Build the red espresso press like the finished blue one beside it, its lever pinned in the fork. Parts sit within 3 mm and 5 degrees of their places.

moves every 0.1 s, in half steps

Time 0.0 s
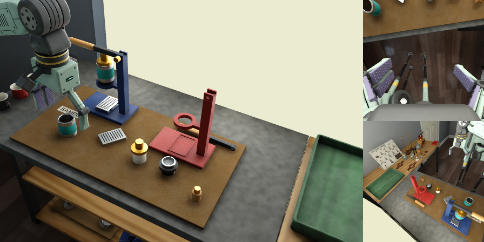C539 R438630403500600500582500443120e366604444

hold
B503497500
B512490500
B523480501
B533471501
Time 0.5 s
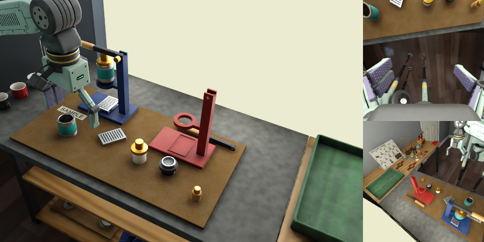C539 R446630405500600500582500443120e371604445

B537467501
B538466501
B533471501
B525478500
B513489500
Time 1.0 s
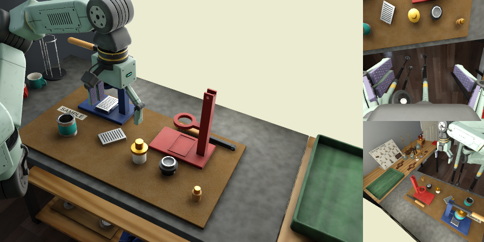C539 R469631411500600500582500443120e394604451

hold
hold
hold
hold
hold
hold
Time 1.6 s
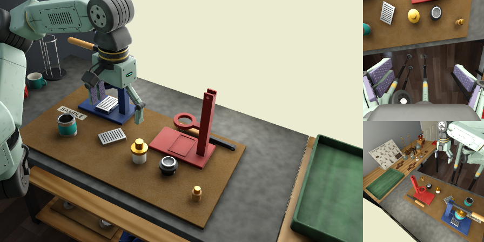C539 R468630411500600500582500443120e395604451

R494512511500500500460
R487528527500500500460
R477548548501504499460
R469564563504510496462e445562520
R464574577509518494500e416556506
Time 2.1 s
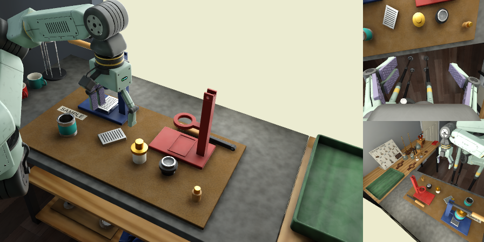C539 R464640420501600501580500440100e388613455

R461574583510522493500e397540486
R458576588511526492500e386534471
R458576588511528489500e392548469
R458576586511528489500e399554465
R459578584511528489500e410570468
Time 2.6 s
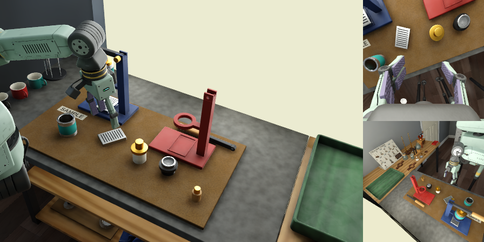C539 R453660442511599509564499423078e361626449

R461582583510526487500e423592472
R464586577509524489500
R469588566506516492500
R477584551504508496500
R485570531
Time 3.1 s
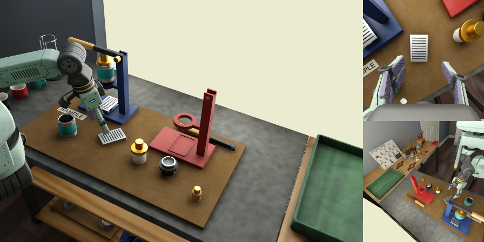C539 R444682460521597511550499413078e346649442

R493548515
R498524507501500501500
R500506503
hold
hold
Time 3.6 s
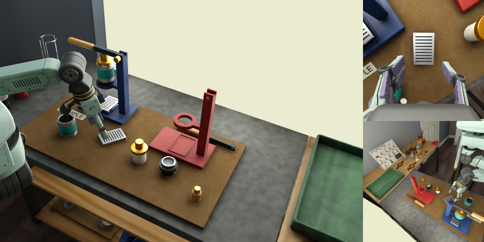C539 R443688462521597512549500413078e344653441

hold
R500514500
R499528499
R500538497
R501536499
R500532500
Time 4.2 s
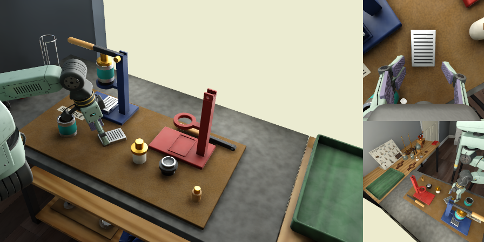C539 R443695462521597512549500413078e344656441

R500524500
R500512500
hold
hold
hold
R500500500500500500460
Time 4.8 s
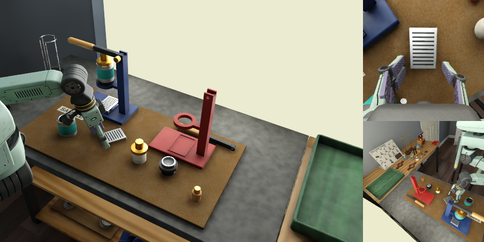C539 R443698462521597512549500413078e344658440

R500500500500500500460
R500500500500500500460
R500500500500500500460
R500500500500500500460
R500500500500500500460
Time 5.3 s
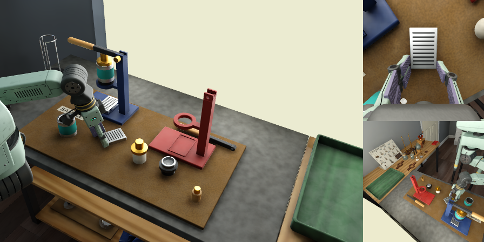C539 R443698462521597512549500413056e344658440

R500500500500500500490
R500500500500500500490
R500500500500500500490
hold
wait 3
R503484500
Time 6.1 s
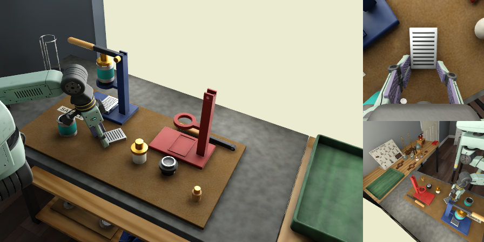C539 R443698462521597512549500413056e344658440

R510464502
R530442502500496500500
R552430502500490500500
R578428497501480499500
R593438490501470499500
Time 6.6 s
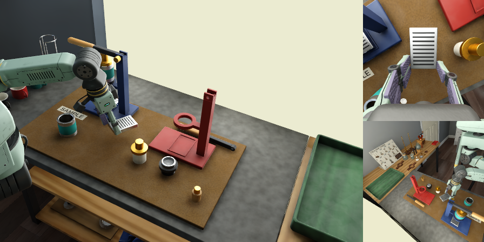C539 R456682462519597514558500419056e354647449

R608452482501464499500
R612472475500462500500
R615490466500462500500
R617508462501462499500
R614524462501464499500
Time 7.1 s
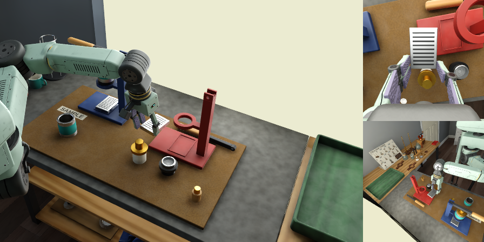C539 R486679454512597520582501443056e387631461

R611536465501466499500
R598546472500476497500
R578550483500488497500e585522504
R552546494e554528504
R528538503
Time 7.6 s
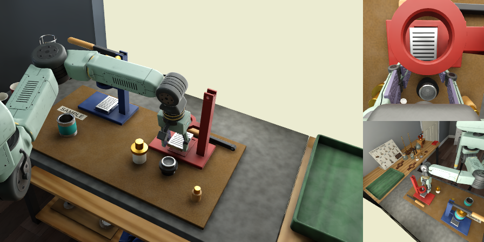C539 R507690449509597522590501456056e414632463

R511522506
hold
hold
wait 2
R501504504
R503510509501502499500
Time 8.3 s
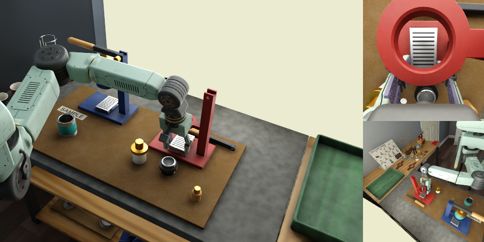C539 R507692450510597522590501456056e415634464

R503512509
R501510504
R500510500
R499510499
hold
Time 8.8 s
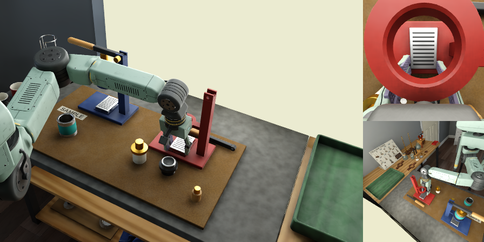C539 R508695451511597522589500455056e415635464

R500502500
hold
hold
R500502500500500500512
hold
hold
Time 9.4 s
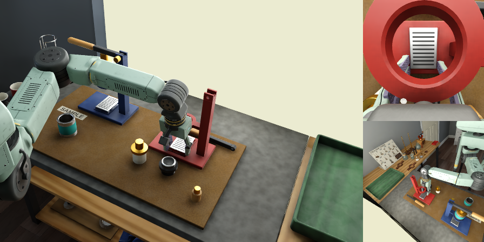C539 R508695451511597522589500455062e415635464

hold
hold
hold
R497498494
R490492481
R483478474497506503500
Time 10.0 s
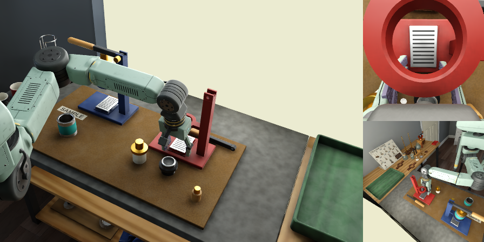C539 R507694449511597522589500455068e414635464

R479464473493518504500
R478452474487536507500
R479444476484554513500
R482442473483564517500
R486450466484562518500
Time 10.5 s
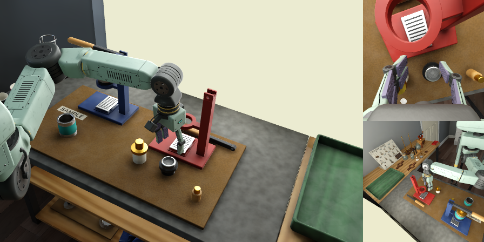C539 R502682442508599508568501426068e411632464

R492468460487552515500
R499490459491536511500
R501508463496522507500
R500522475499510504500
R500522486
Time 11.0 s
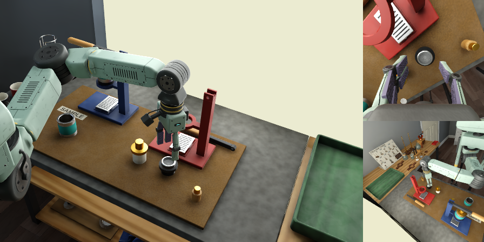C539 R501680433500600500543500410068e416632463

hold
R500502500500500500500
hold
R500500500
R500508500500500500497
R500522500
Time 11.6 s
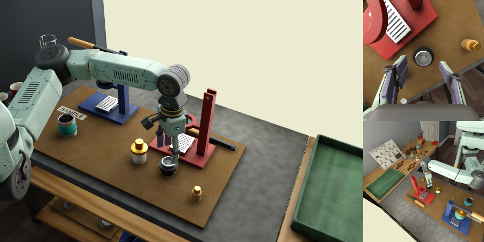C539 R501682432500600500543500410067e417633463

R500532500
R500536500
R500534500
R500528500
R500518500
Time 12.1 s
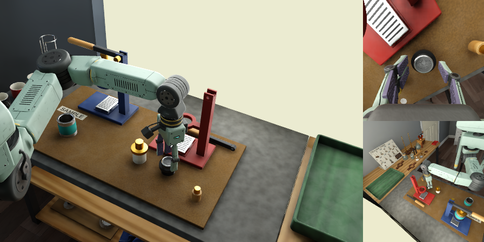C539 R501690432500600500543500409065e417637464

hold
hold
R500500500
hold
R500500500500500500460
R500500500500500500460
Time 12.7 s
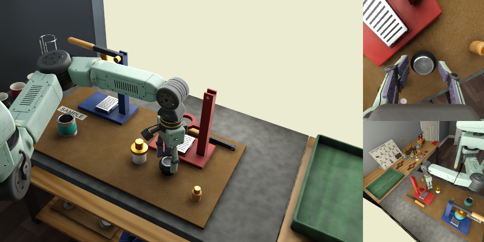C539 R501691432500600500543500409060e416638464

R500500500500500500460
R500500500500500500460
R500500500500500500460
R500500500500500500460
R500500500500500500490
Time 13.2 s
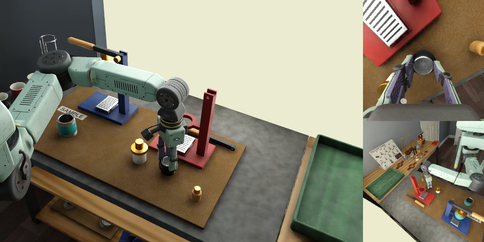C539 R501691432500600500543500409042e416638464

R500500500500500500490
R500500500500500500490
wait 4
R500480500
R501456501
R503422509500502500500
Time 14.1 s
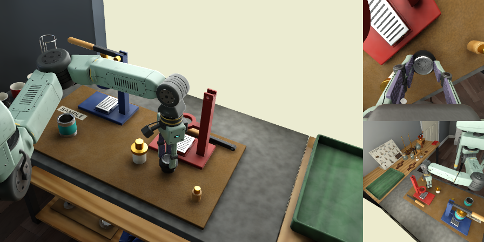C539 R501687432500600500543500410042e417636464

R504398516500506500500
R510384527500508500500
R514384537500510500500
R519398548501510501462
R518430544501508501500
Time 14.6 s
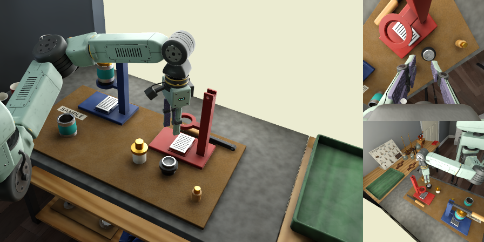C539 R503659440500600500536500407032e419624461

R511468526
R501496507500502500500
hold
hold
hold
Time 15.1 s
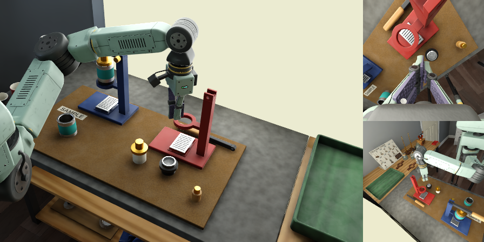C539 R505655443500600500534500406000e420622460

R497516491500500500540
R495532483500498500540
R489556469500494500540
R485574459500490500540
R484584457499490501540
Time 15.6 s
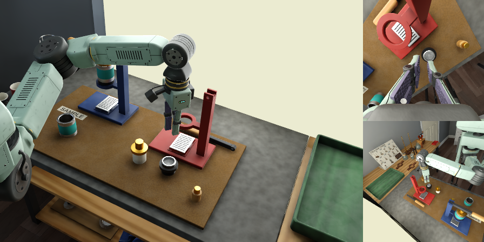C539 R503666438500600501538501407020e418627462

R488584467499490501540
R495566480499494499537
R497548489
R499522496
hold
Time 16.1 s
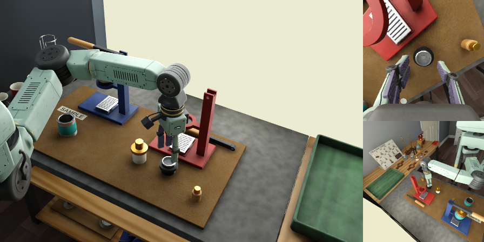C539 R501681432500600500542500409065e417633463

R500500500
hold
R500502500
R500514500
R500528500
R501536501501498501500
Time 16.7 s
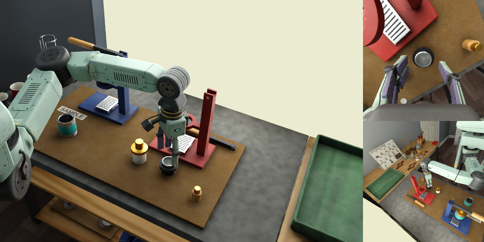C539 R501684432500600500542500409066e417635464

R500536500
R500530500500500500500
R500524500
R500514500
hold
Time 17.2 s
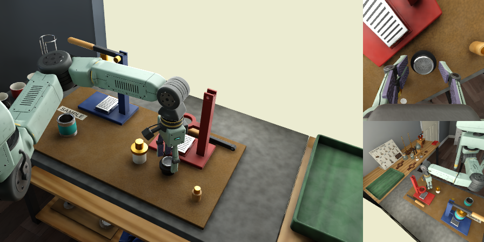C539 R501691432500600500542500409066e417638464

hold
hold
R500498500500500500460
R500500500500500500460
R500500500500500500460
R500500500500500500460
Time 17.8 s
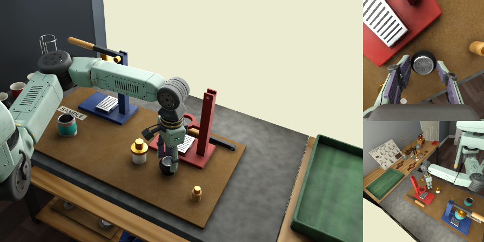C539 R501691432500600500542500409052e417638464

R500500500500500500460
R500500500500500500460
R500500500500500500490
R500500500500500500490
R500500500500500500490
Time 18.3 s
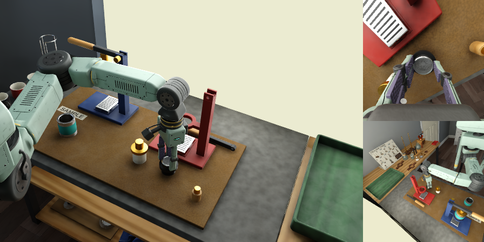C539 R501691432500600500542500409042e417638464

hold
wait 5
R500480500
R500454503
R503420509500502500500
R504398516500506500500
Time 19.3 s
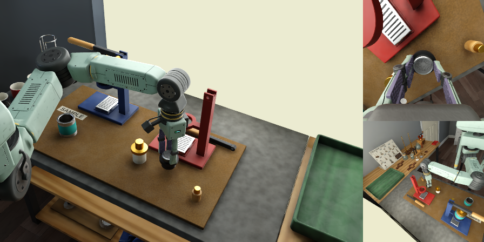C539 R501682433500600500542500409042e417634464

R507384527500508500500
R512382538500510500500
R518398550501510501500
R522418557501510501500
R527446563500508500500
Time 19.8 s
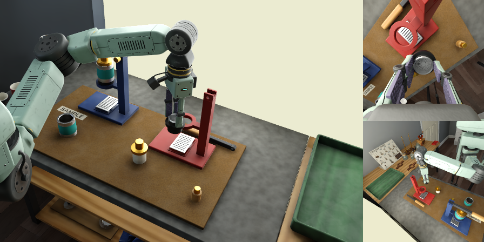C539 R505655444499600500534500406042e421622460

R530472565501506499500
R529500561
R526520553
R519532537
R511534520
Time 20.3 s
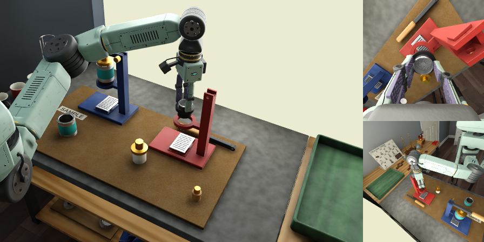C539 R511655458500600500532500405042e426623459

R504522507
hold
hold
hold
R500504500
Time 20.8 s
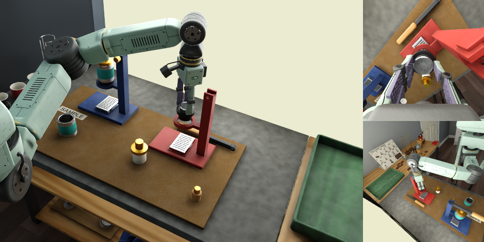C539 R512658459500600500532500405042e426625459

R500510497
R500514497
R500516500
R500522500
R500528500
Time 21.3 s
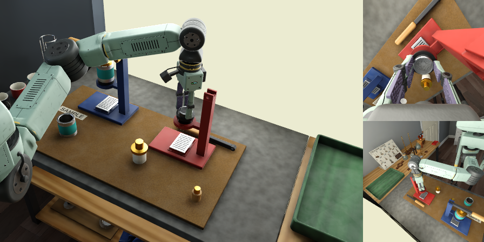C539 R512662459500600501532501405042e426627460

R500526500
R500518500
R500508500
hold
hold
R500502500500500500538
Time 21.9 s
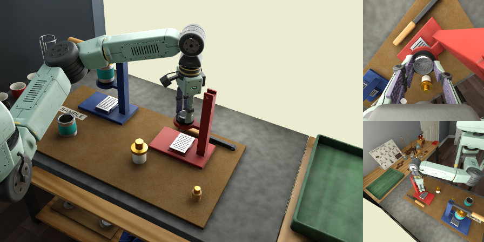C539 R512665459500600500532500405042e425629461

hold
hold
hold
hold
hold
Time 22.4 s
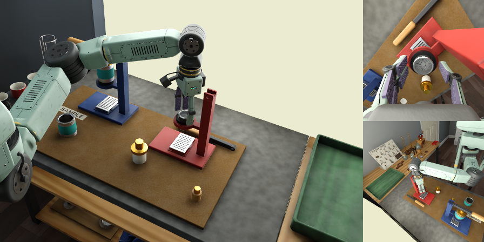C539 R512666459500600500532500405072e425629461

hold
hold
R497490500
R496472501
R483456503
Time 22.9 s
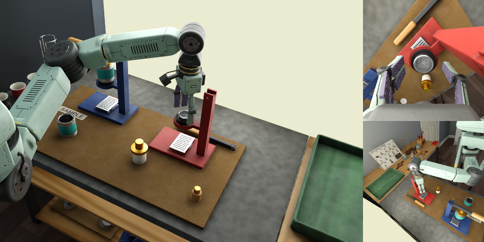C539 R512663459500600500532500405080e425628461

R463450502
R432454508500496500500
R404460513500488500500
R382474517499480501500e383472497
R370488518499474501500e366466485
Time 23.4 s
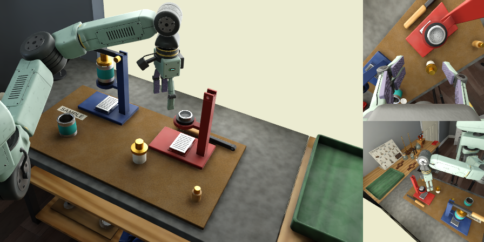C539 R492653461501600501539500408080e407622461

R364500518499470501500e364482481
R365510516499468501500
R367518518499466501500
R367524518499466501500e376518461
R370530518499466501500e376496442
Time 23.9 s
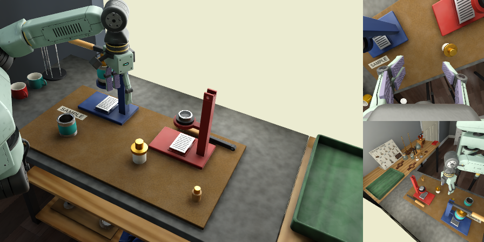C539 R458655466501600501563500423080e372622454

R371536517499466501500e381498432
R374542517499470501500e391518433
R375548518499474501500
R384554515499482501500e412524429
R395560513499488501500e426510427
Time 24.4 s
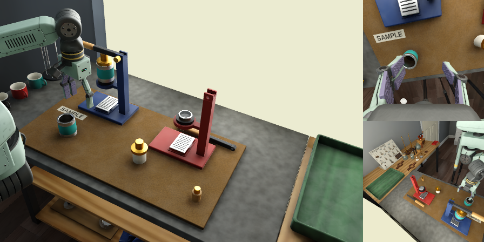C539 R428665470501600500580500440080e344627436

R421560510e446518444
R453552506
R479534504
R493516501
hold
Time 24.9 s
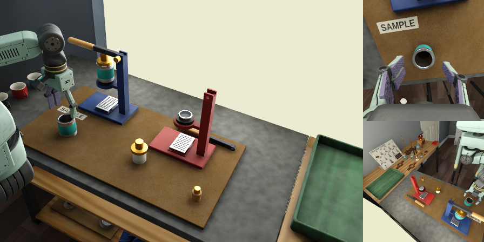C539 R413678472500600500582500443080e335632428

hold
hold
R501516501
R501534501
R500548500
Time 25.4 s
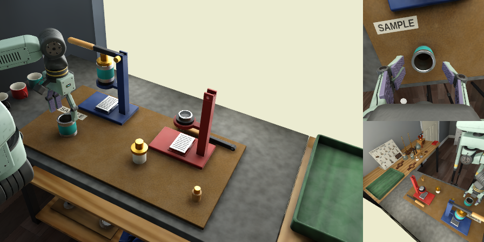C539 R413683472500600500582500443080e335633428

R500548497
R500540500
R500528500
R500516500
hold
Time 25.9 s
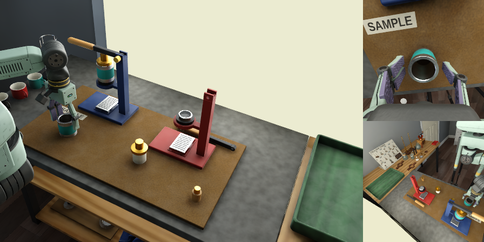C539 R413691472500600500582500443080e334638428

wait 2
R500498500500500500460
R500500500500500500460
R500500500500500500460
R500500500500500500460
R500500500500500500460
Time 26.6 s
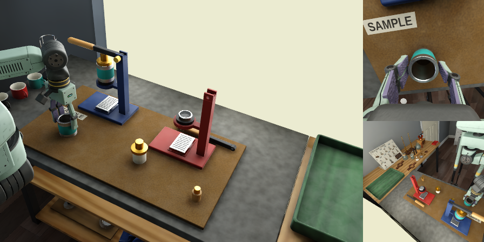C539 R413690472500600500582500443059e334638428

R500500500500500500460
R500500500500500500490
R500500500500500500490
R500500500500500500490
hold
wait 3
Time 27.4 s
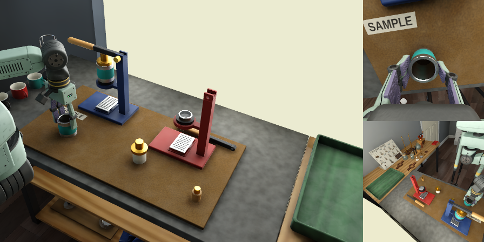C539 R413690472500600500582500443057e334638428

R504482499
R510460499
R531440498500502500500
R552428494500504500500
R578424491500510500500
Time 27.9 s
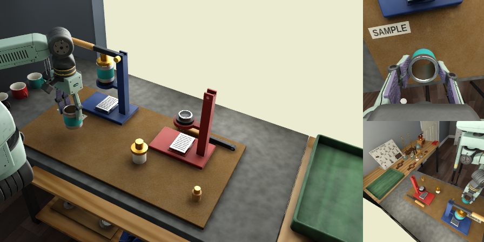C539 R419680471500600500581500442057e339632432

R593424490500516500500
R608426487501524499500e583446556
R611432487501528499500
R612436486501530499500
R611440487500528500500
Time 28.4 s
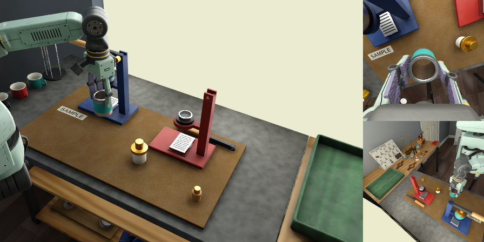C539 R449660468500600500565500424057e361620447

R613440485500530500500
R613444485501530499500
R616448485501530499500e610470524
R616452485501528499500e614472517
R620458483501526499500e619478510
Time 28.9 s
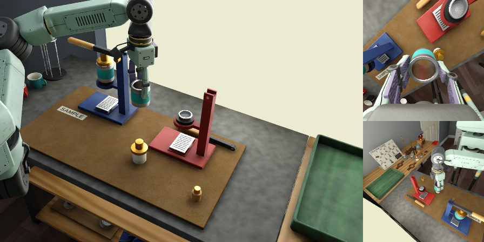C539 R480647464499600500543500410057e391611455

R619466485501524499500e619484505
R620480483500520497500e619490499
R613496485501512499500
R594514487
R572528491
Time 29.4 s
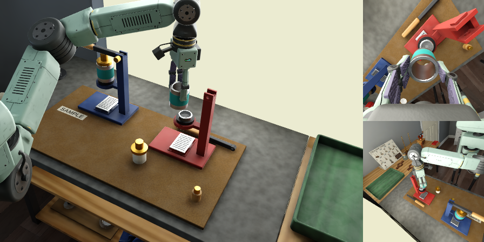C539 R508645459499600500531500405057e420610454

R541536496500500497500
R518532499
R504520501
hold
hold
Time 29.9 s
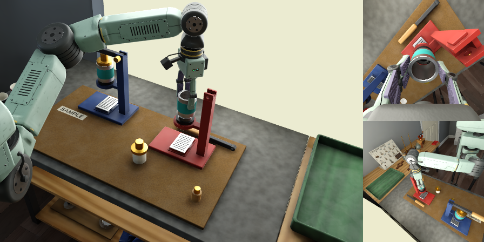C539 R512651459500600500531500405057e425613455

hold
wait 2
R500502500
R500508497
R499514499
R500514500
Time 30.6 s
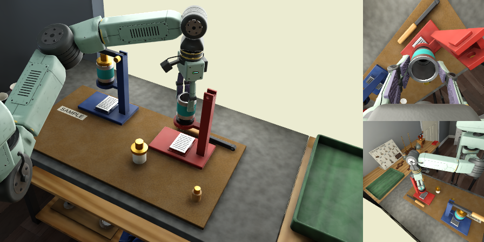C539 R512654459500600500531500405057e424614456

R500514500
R500514500
R500508500
hold
hold
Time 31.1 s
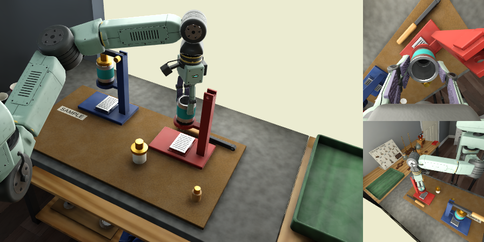C539 R512656459500600500531500405057e424615456

R500502500500500500513
hold
hold
hold
hold
hold
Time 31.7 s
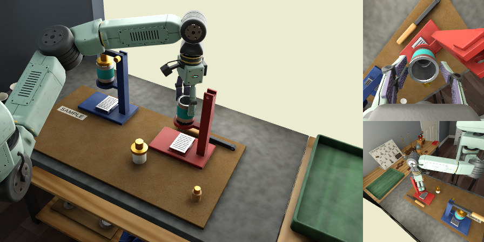C539 R512656459500600500531500405070e424615456

R500490500
R500476500
R497462497
R493456496
R482458493
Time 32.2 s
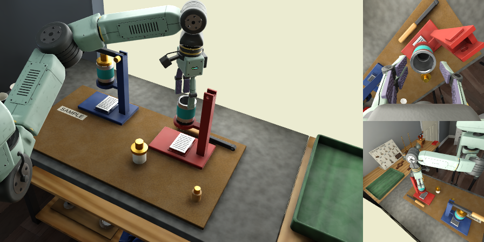C539 R511649458500600500531500405070e424613455

R468464487
R451478478500498503500
R440494472499494501500e449512513
R431516469500492500500e435524519
R420540466500492500500
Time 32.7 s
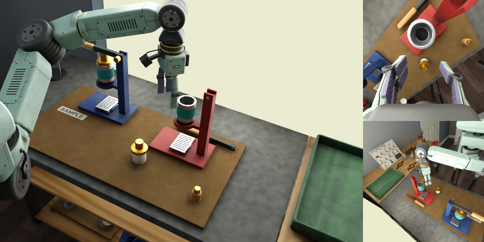C539 R497647452500600501535501406070e412613457

R418560465499490501500
R423578466499490501500
R433590471499490501500
R447590477
R462578484497496500500
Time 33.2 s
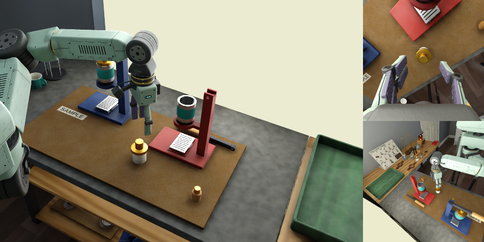C539 R479668444500600501542501409070e393621460

R479558490
R490536496
hold
R500502500
hold
hold
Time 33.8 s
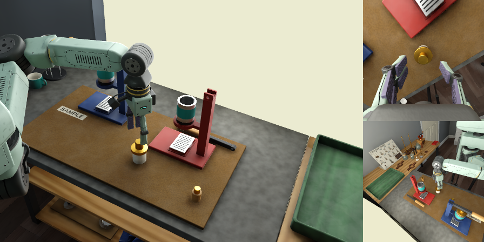C539 R477674443500600500542500409070e389626460

R500516500500500500478
R500532500
R500542500e500512503
R500542500
R500536500
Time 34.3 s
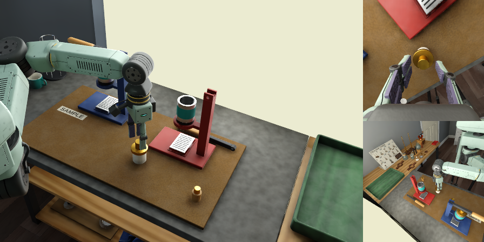C539 R477682443500600500542500409048e389629461

R500526500
R500514500
hold
hold
hold
R500500500500500500460
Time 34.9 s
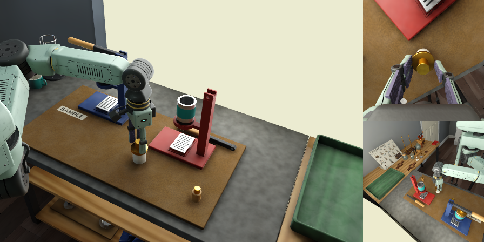C539 R477686443500600500542500409048e389630462

R500500500500500500460
R500500500500500500460
R500500500500500500460
R500500500500500500466
hold
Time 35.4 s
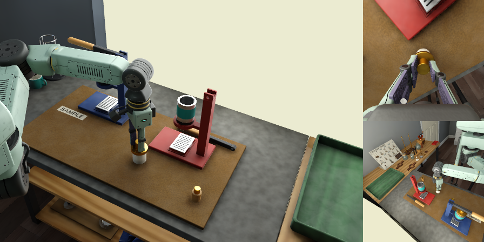C539 R477686443500600500543500409025e389630462

hold
hold
hold
hold
R501478501
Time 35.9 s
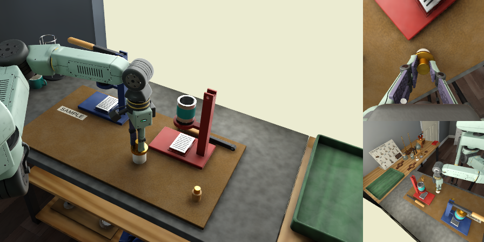C539 R477686443500600500543500409024e389630462

R504452501
R513418504500498500500
R521394510500496500500
R530380513500494500500
R535374516500492500500
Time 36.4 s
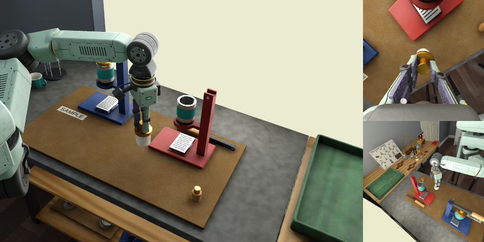C539 R481664445500600500545500411024e394621460

R542374518500490500500e553432477
R548380520500490500500
R558390525501490499500
R566402528501490499500
R572428531501492499500
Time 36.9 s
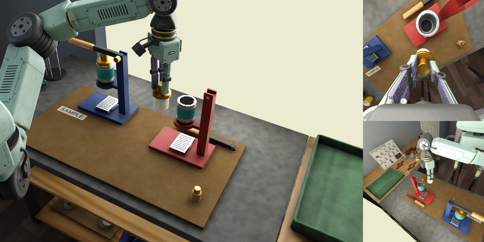C539 R495634451500600499553499415024e411606453

R573458532501494499500
R570488532
R563510531
R542526520
R522532512
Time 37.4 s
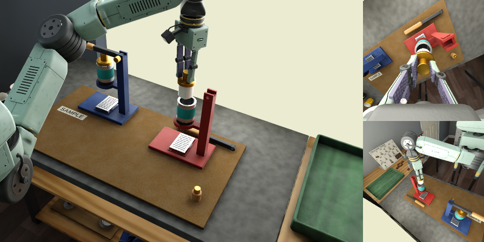C539 R511630458500600499555499416024e429605450

R507522504
hold
hold
hold
R501506501
R501514501499500501500
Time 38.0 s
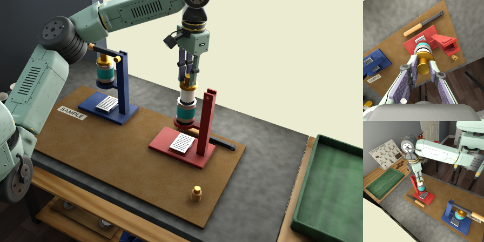C539 R512634459501600499555499416024e429607451

R499520501
R500522500
R500528500
R500540500
R500550503
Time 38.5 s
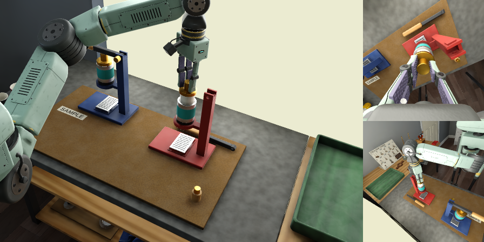C539 R512639459501600499555499416024e427610453

R500550503
R500544500e490512510
R500538500
R501526501
R500516503
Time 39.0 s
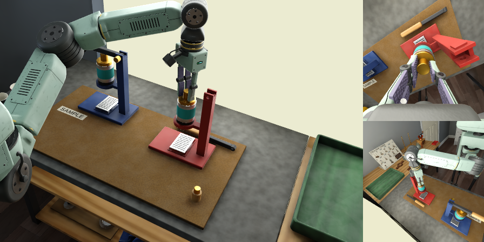C539 R512646459501600499555499416024e426612455

R500510503
R501502501
hold
hold
hold
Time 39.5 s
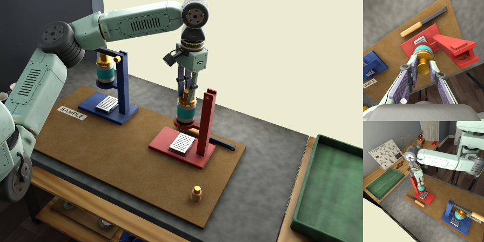C539 R512646459500600499555499416024e426612454

R500502503500500500510
hold
hold
hold
R500490497
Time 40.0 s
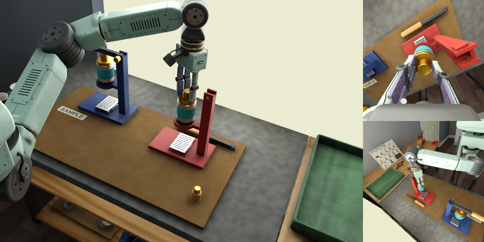C539 R512647459500600499555499416034e426612455

R501474499
R503462503
R508460509
R522466517500492500500
R536478529500482503500
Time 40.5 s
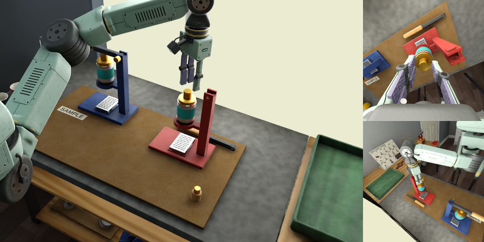C539 R515638462500600499558499419034e430609452

R546496536499466504500
R550516538496446504500
R546534533496430504500
R542546526496420504500
R538554522494414503500
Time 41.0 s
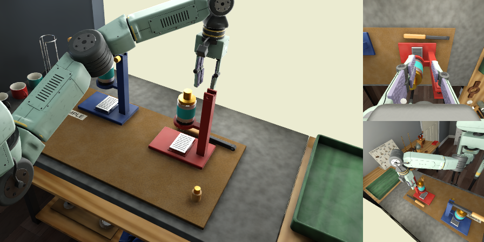C539 R527644470498600493593500462034e447612446

R534558515493414501500
R528560512493414501500
R525562506492412500500
R523562503493414498500
R521564502493414496500
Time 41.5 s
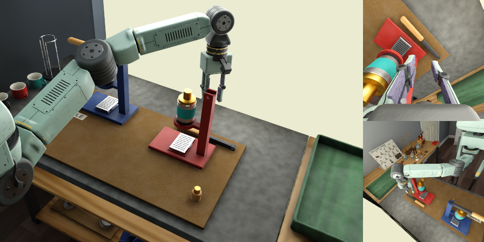C539 R534660472505599487592500538034e449620449

R518566499493414496500
R516570496492414494500e459516526
R514578495494424494500
R513588493497444494500
R510582493499466496500
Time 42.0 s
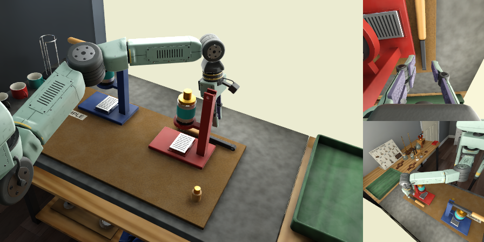C539 R538681471517598490552500586034e440626455

R506562494499484499500
R501538499
R500516500
hold
hold
hold
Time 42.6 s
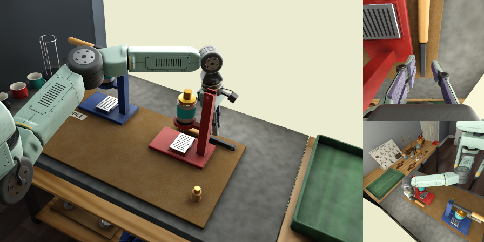C539 R539688470518598490548500588034e439629457

R500516500500502500489
R499532499
R499542499
R500542500
R500536500
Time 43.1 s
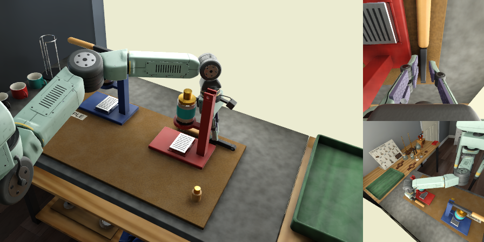C539 R538695470518598490548500588023e439633458

R501528499
hold
R500504500
hold
hold
R500500500500500500476
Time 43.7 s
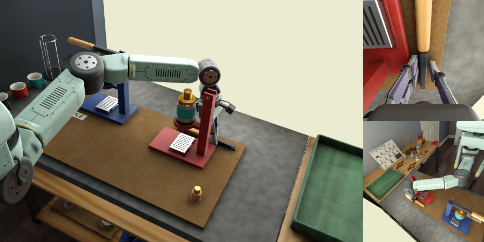C539 R539699470518598490548500588023e439635458

hold
hold
hold
hold
hold
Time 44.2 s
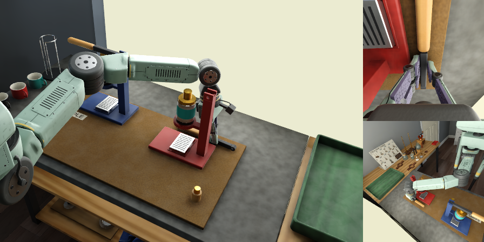C539 R539699470518598490548500587015e439635458

hold
hold
R500480500
R499454501
R494418500
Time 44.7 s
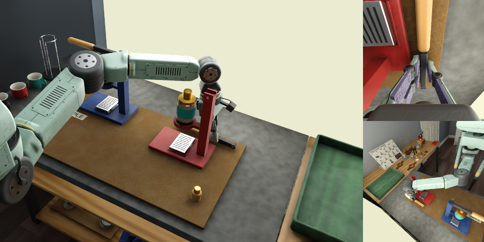C539 R539695470518598490548500588015e439633458

R490394501
R484376501
R482374501500498500500
R477370500
R475370497500496500500e492458486
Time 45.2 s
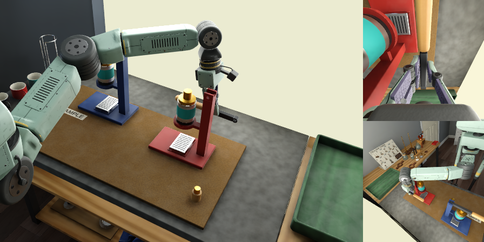C539 R534665470518598490548500588015e437619454

R470372495
R465378492
R455386485500498500500
R447396479e469466491
R442424475499498501500e459480501
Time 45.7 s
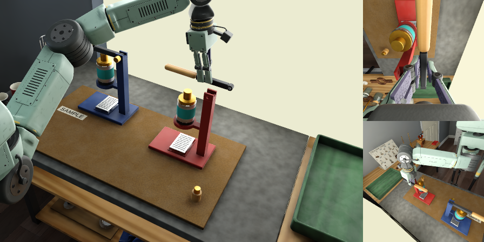C539 R524634467519598491546499589015e432608450

R442454472499498501500
R442484469
R447506471e442512518
R464522480e461530523
R482526490e480530520
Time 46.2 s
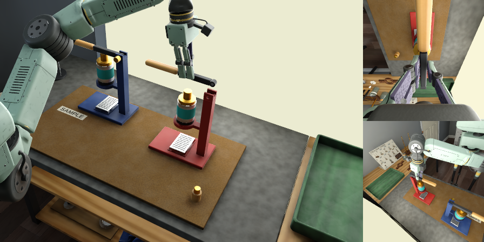C539 R511630461518598491545499589015e418608454

R493520496
hold
hold
hold
R500500500
R500502500
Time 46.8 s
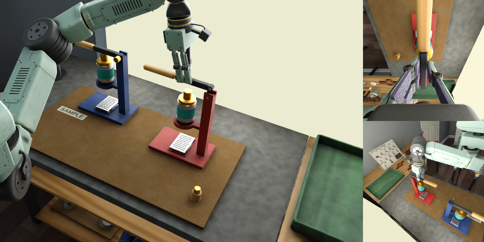C539 R510633460518598491545500589015e417610455

R500506500
R500510500
hold
hold
hold
R500510500
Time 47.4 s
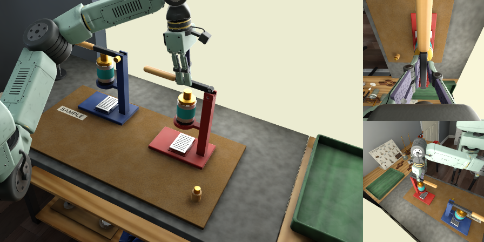C539 R510635460518598491545500589015e417611456

R500520500
R500524500
R499516499
R497508500
R499502501
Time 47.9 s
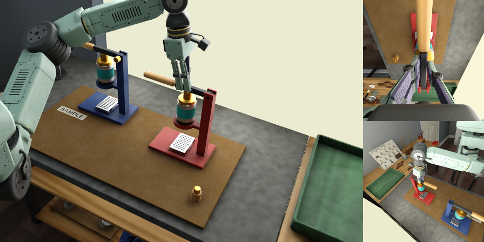C539 R510639460518598491545500589015e415613457

hold
hold
R500500500500500500526
hold
hold
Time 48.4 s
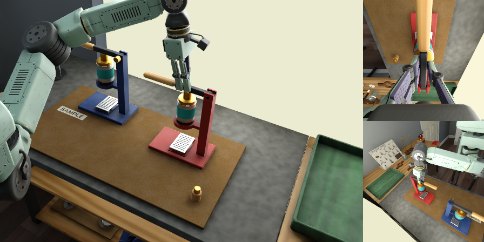C539 R510639460518598491545500589019e415614457

hold
hold
hold
R500498500
R501484499
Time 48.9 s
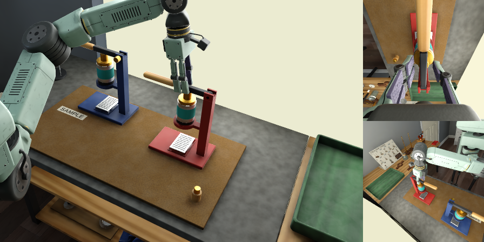C539 R510639460518598491545500589041e415614457

R501468496
R497464483
R496470467
R499482445501502501500
R507494429501502504500
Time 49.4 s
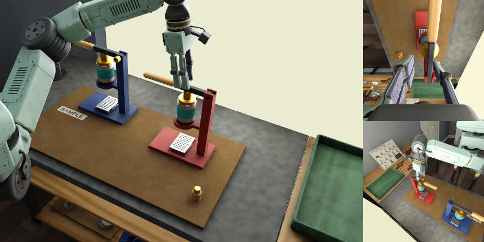C539 R509632454518598491545500589041e416609455

R517514422503504506500
R527534427504506507500
R539558434504508510500
R550574440504508510500e571536504
R559592451505510511500e579550504
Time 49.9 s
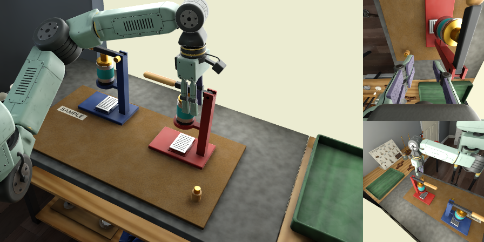C539 R518642435510599494550500587041e427611453

R561604463508510511500e582546496
R558606471507510510500
R554606475506508509500
R544606477504506507500
R531596475503504503500
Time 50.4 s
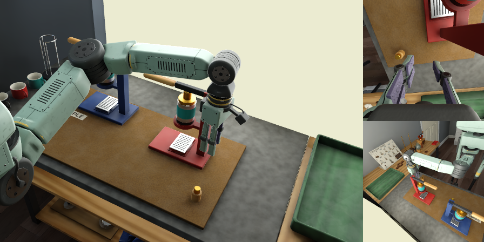C539 R532670427500600499557501582041e446622451

R513572476503502500500
R500546480
R496522487
hold
hold
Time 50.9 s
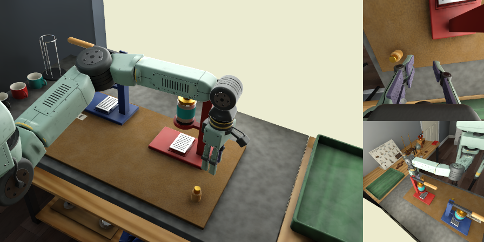C539 R533682423500600501557500582041e448627452

hold
B496500500
B483500500
B468500500
B457500500
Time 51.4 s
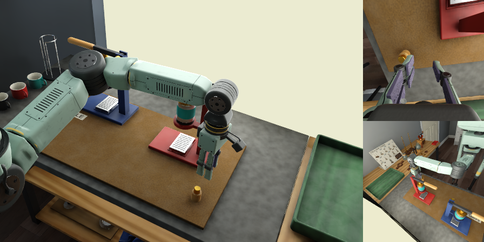C539 R529682416500600500557500582041e445627447

B457500500
B466500500
B484500500
hold
hold
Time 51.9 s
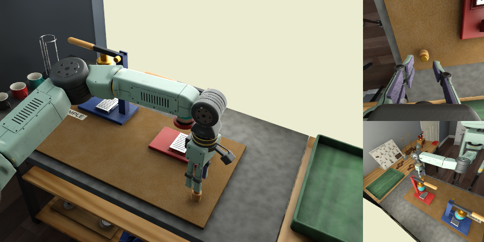C539 R522682406500600500557500582041e436627435

hold
hold
hold
hold
R500514500
R499528499
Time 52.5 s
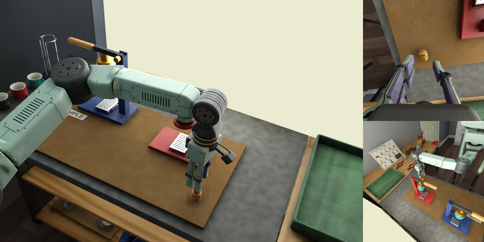C539 R522682407500600500557500582041e437627436

R500538500
R500536500
R500532500
R500524500
R500514500
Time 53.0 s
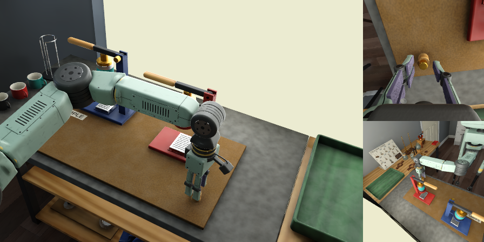C539 R522691406500600500557500582041e437631437

hold
hold
hold
R500498500500500500460
hold
R500500500
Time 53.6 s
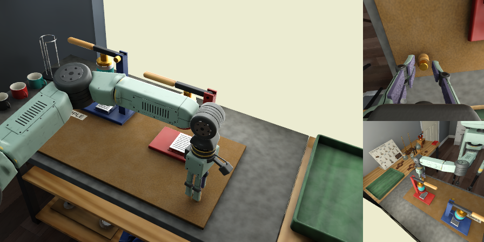C539 R522692406500600500557500582033e437631437

hold
hold
hold
hold
hold
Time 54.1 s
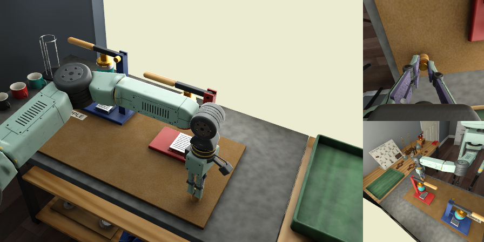C539 R522692406500600500557500582016e437632437

hold
hold
R500482500
R500466500
R500450500
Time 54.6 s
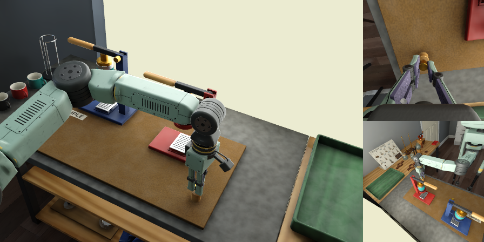C539 R522687406500600500557500582016e437630436

R499444501503500500500
R494434511518502493500
R493426521538504485500e479436487
R490426527560504478500e478442488
R491434528574506473500e485460490
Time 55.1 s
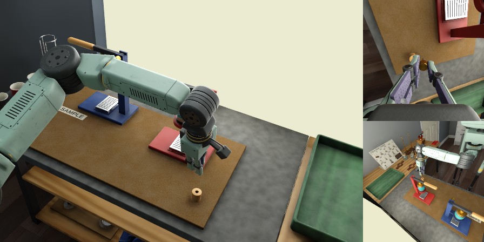C539 R520670411512594531557468575016e433618434

R491440531580506470500e487466490
R491442534580506467500e493478493
R491442534577506467500e493474490
R492442535578506466500e499484493
R494444540577504464500e500482489
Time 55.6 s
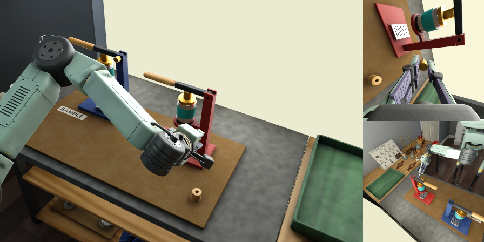C539 R518654420537545581542414529016e431611432

R497446542574506464500e500472483
R501446555563504470500
R506448561546504478500e482486501
R509466555526502489500e479514518
R512484544e483518520
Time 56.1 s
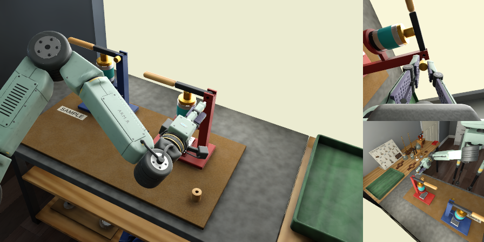C539 R519643433545500590523403488016e428607431

R508496526
hold
R500500500
hold
hold
R501500504
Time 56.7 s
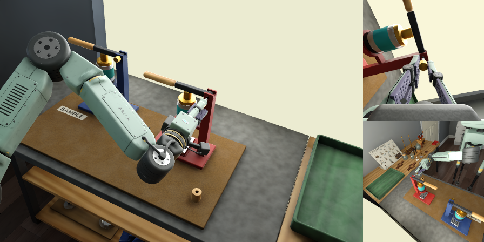C539 R520643435545500589523404488016e427609432

R504500510
R507500513
R507500513
R507500513
R507500516
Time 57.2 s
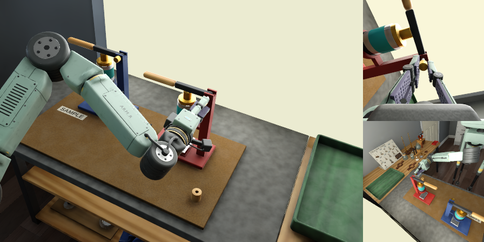C539 R522643439545500589523404488016e426609433

R508500520
R510500521
R510500519
R508500514
R506500509
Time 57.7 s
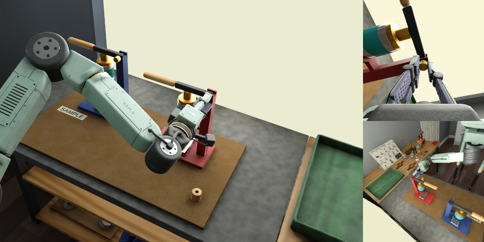C539 R524643443545500590524404488016e425610433

hold
hold
R501500501499500499524
hold
hold
hold
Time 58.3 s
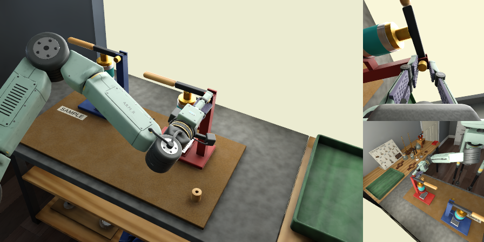C539 R524643444545500590523403489027e425610433

hold
hold
hold
hold
R496500493
R489500477
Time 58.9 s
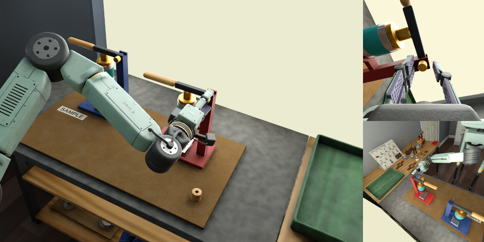C539 R524643443545500589523403489040e425610433

R479500459
R473500443
R471500442
R474500447
R482500464
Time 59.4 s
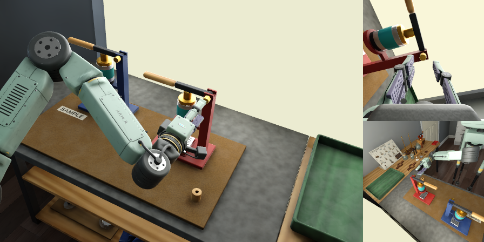C539 R517643430545500589523403489040e428608432

R492500483
hold
hold
hold
hold
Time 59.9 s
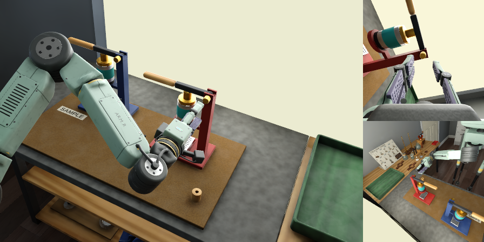C539 R516643428545500589523403489040e429608431

hold
hold
hold
hold
hold
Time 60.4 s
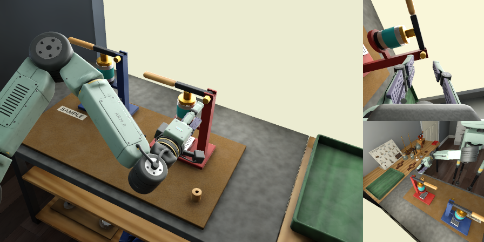C539 R516643428545500589523403489040e429608431

done
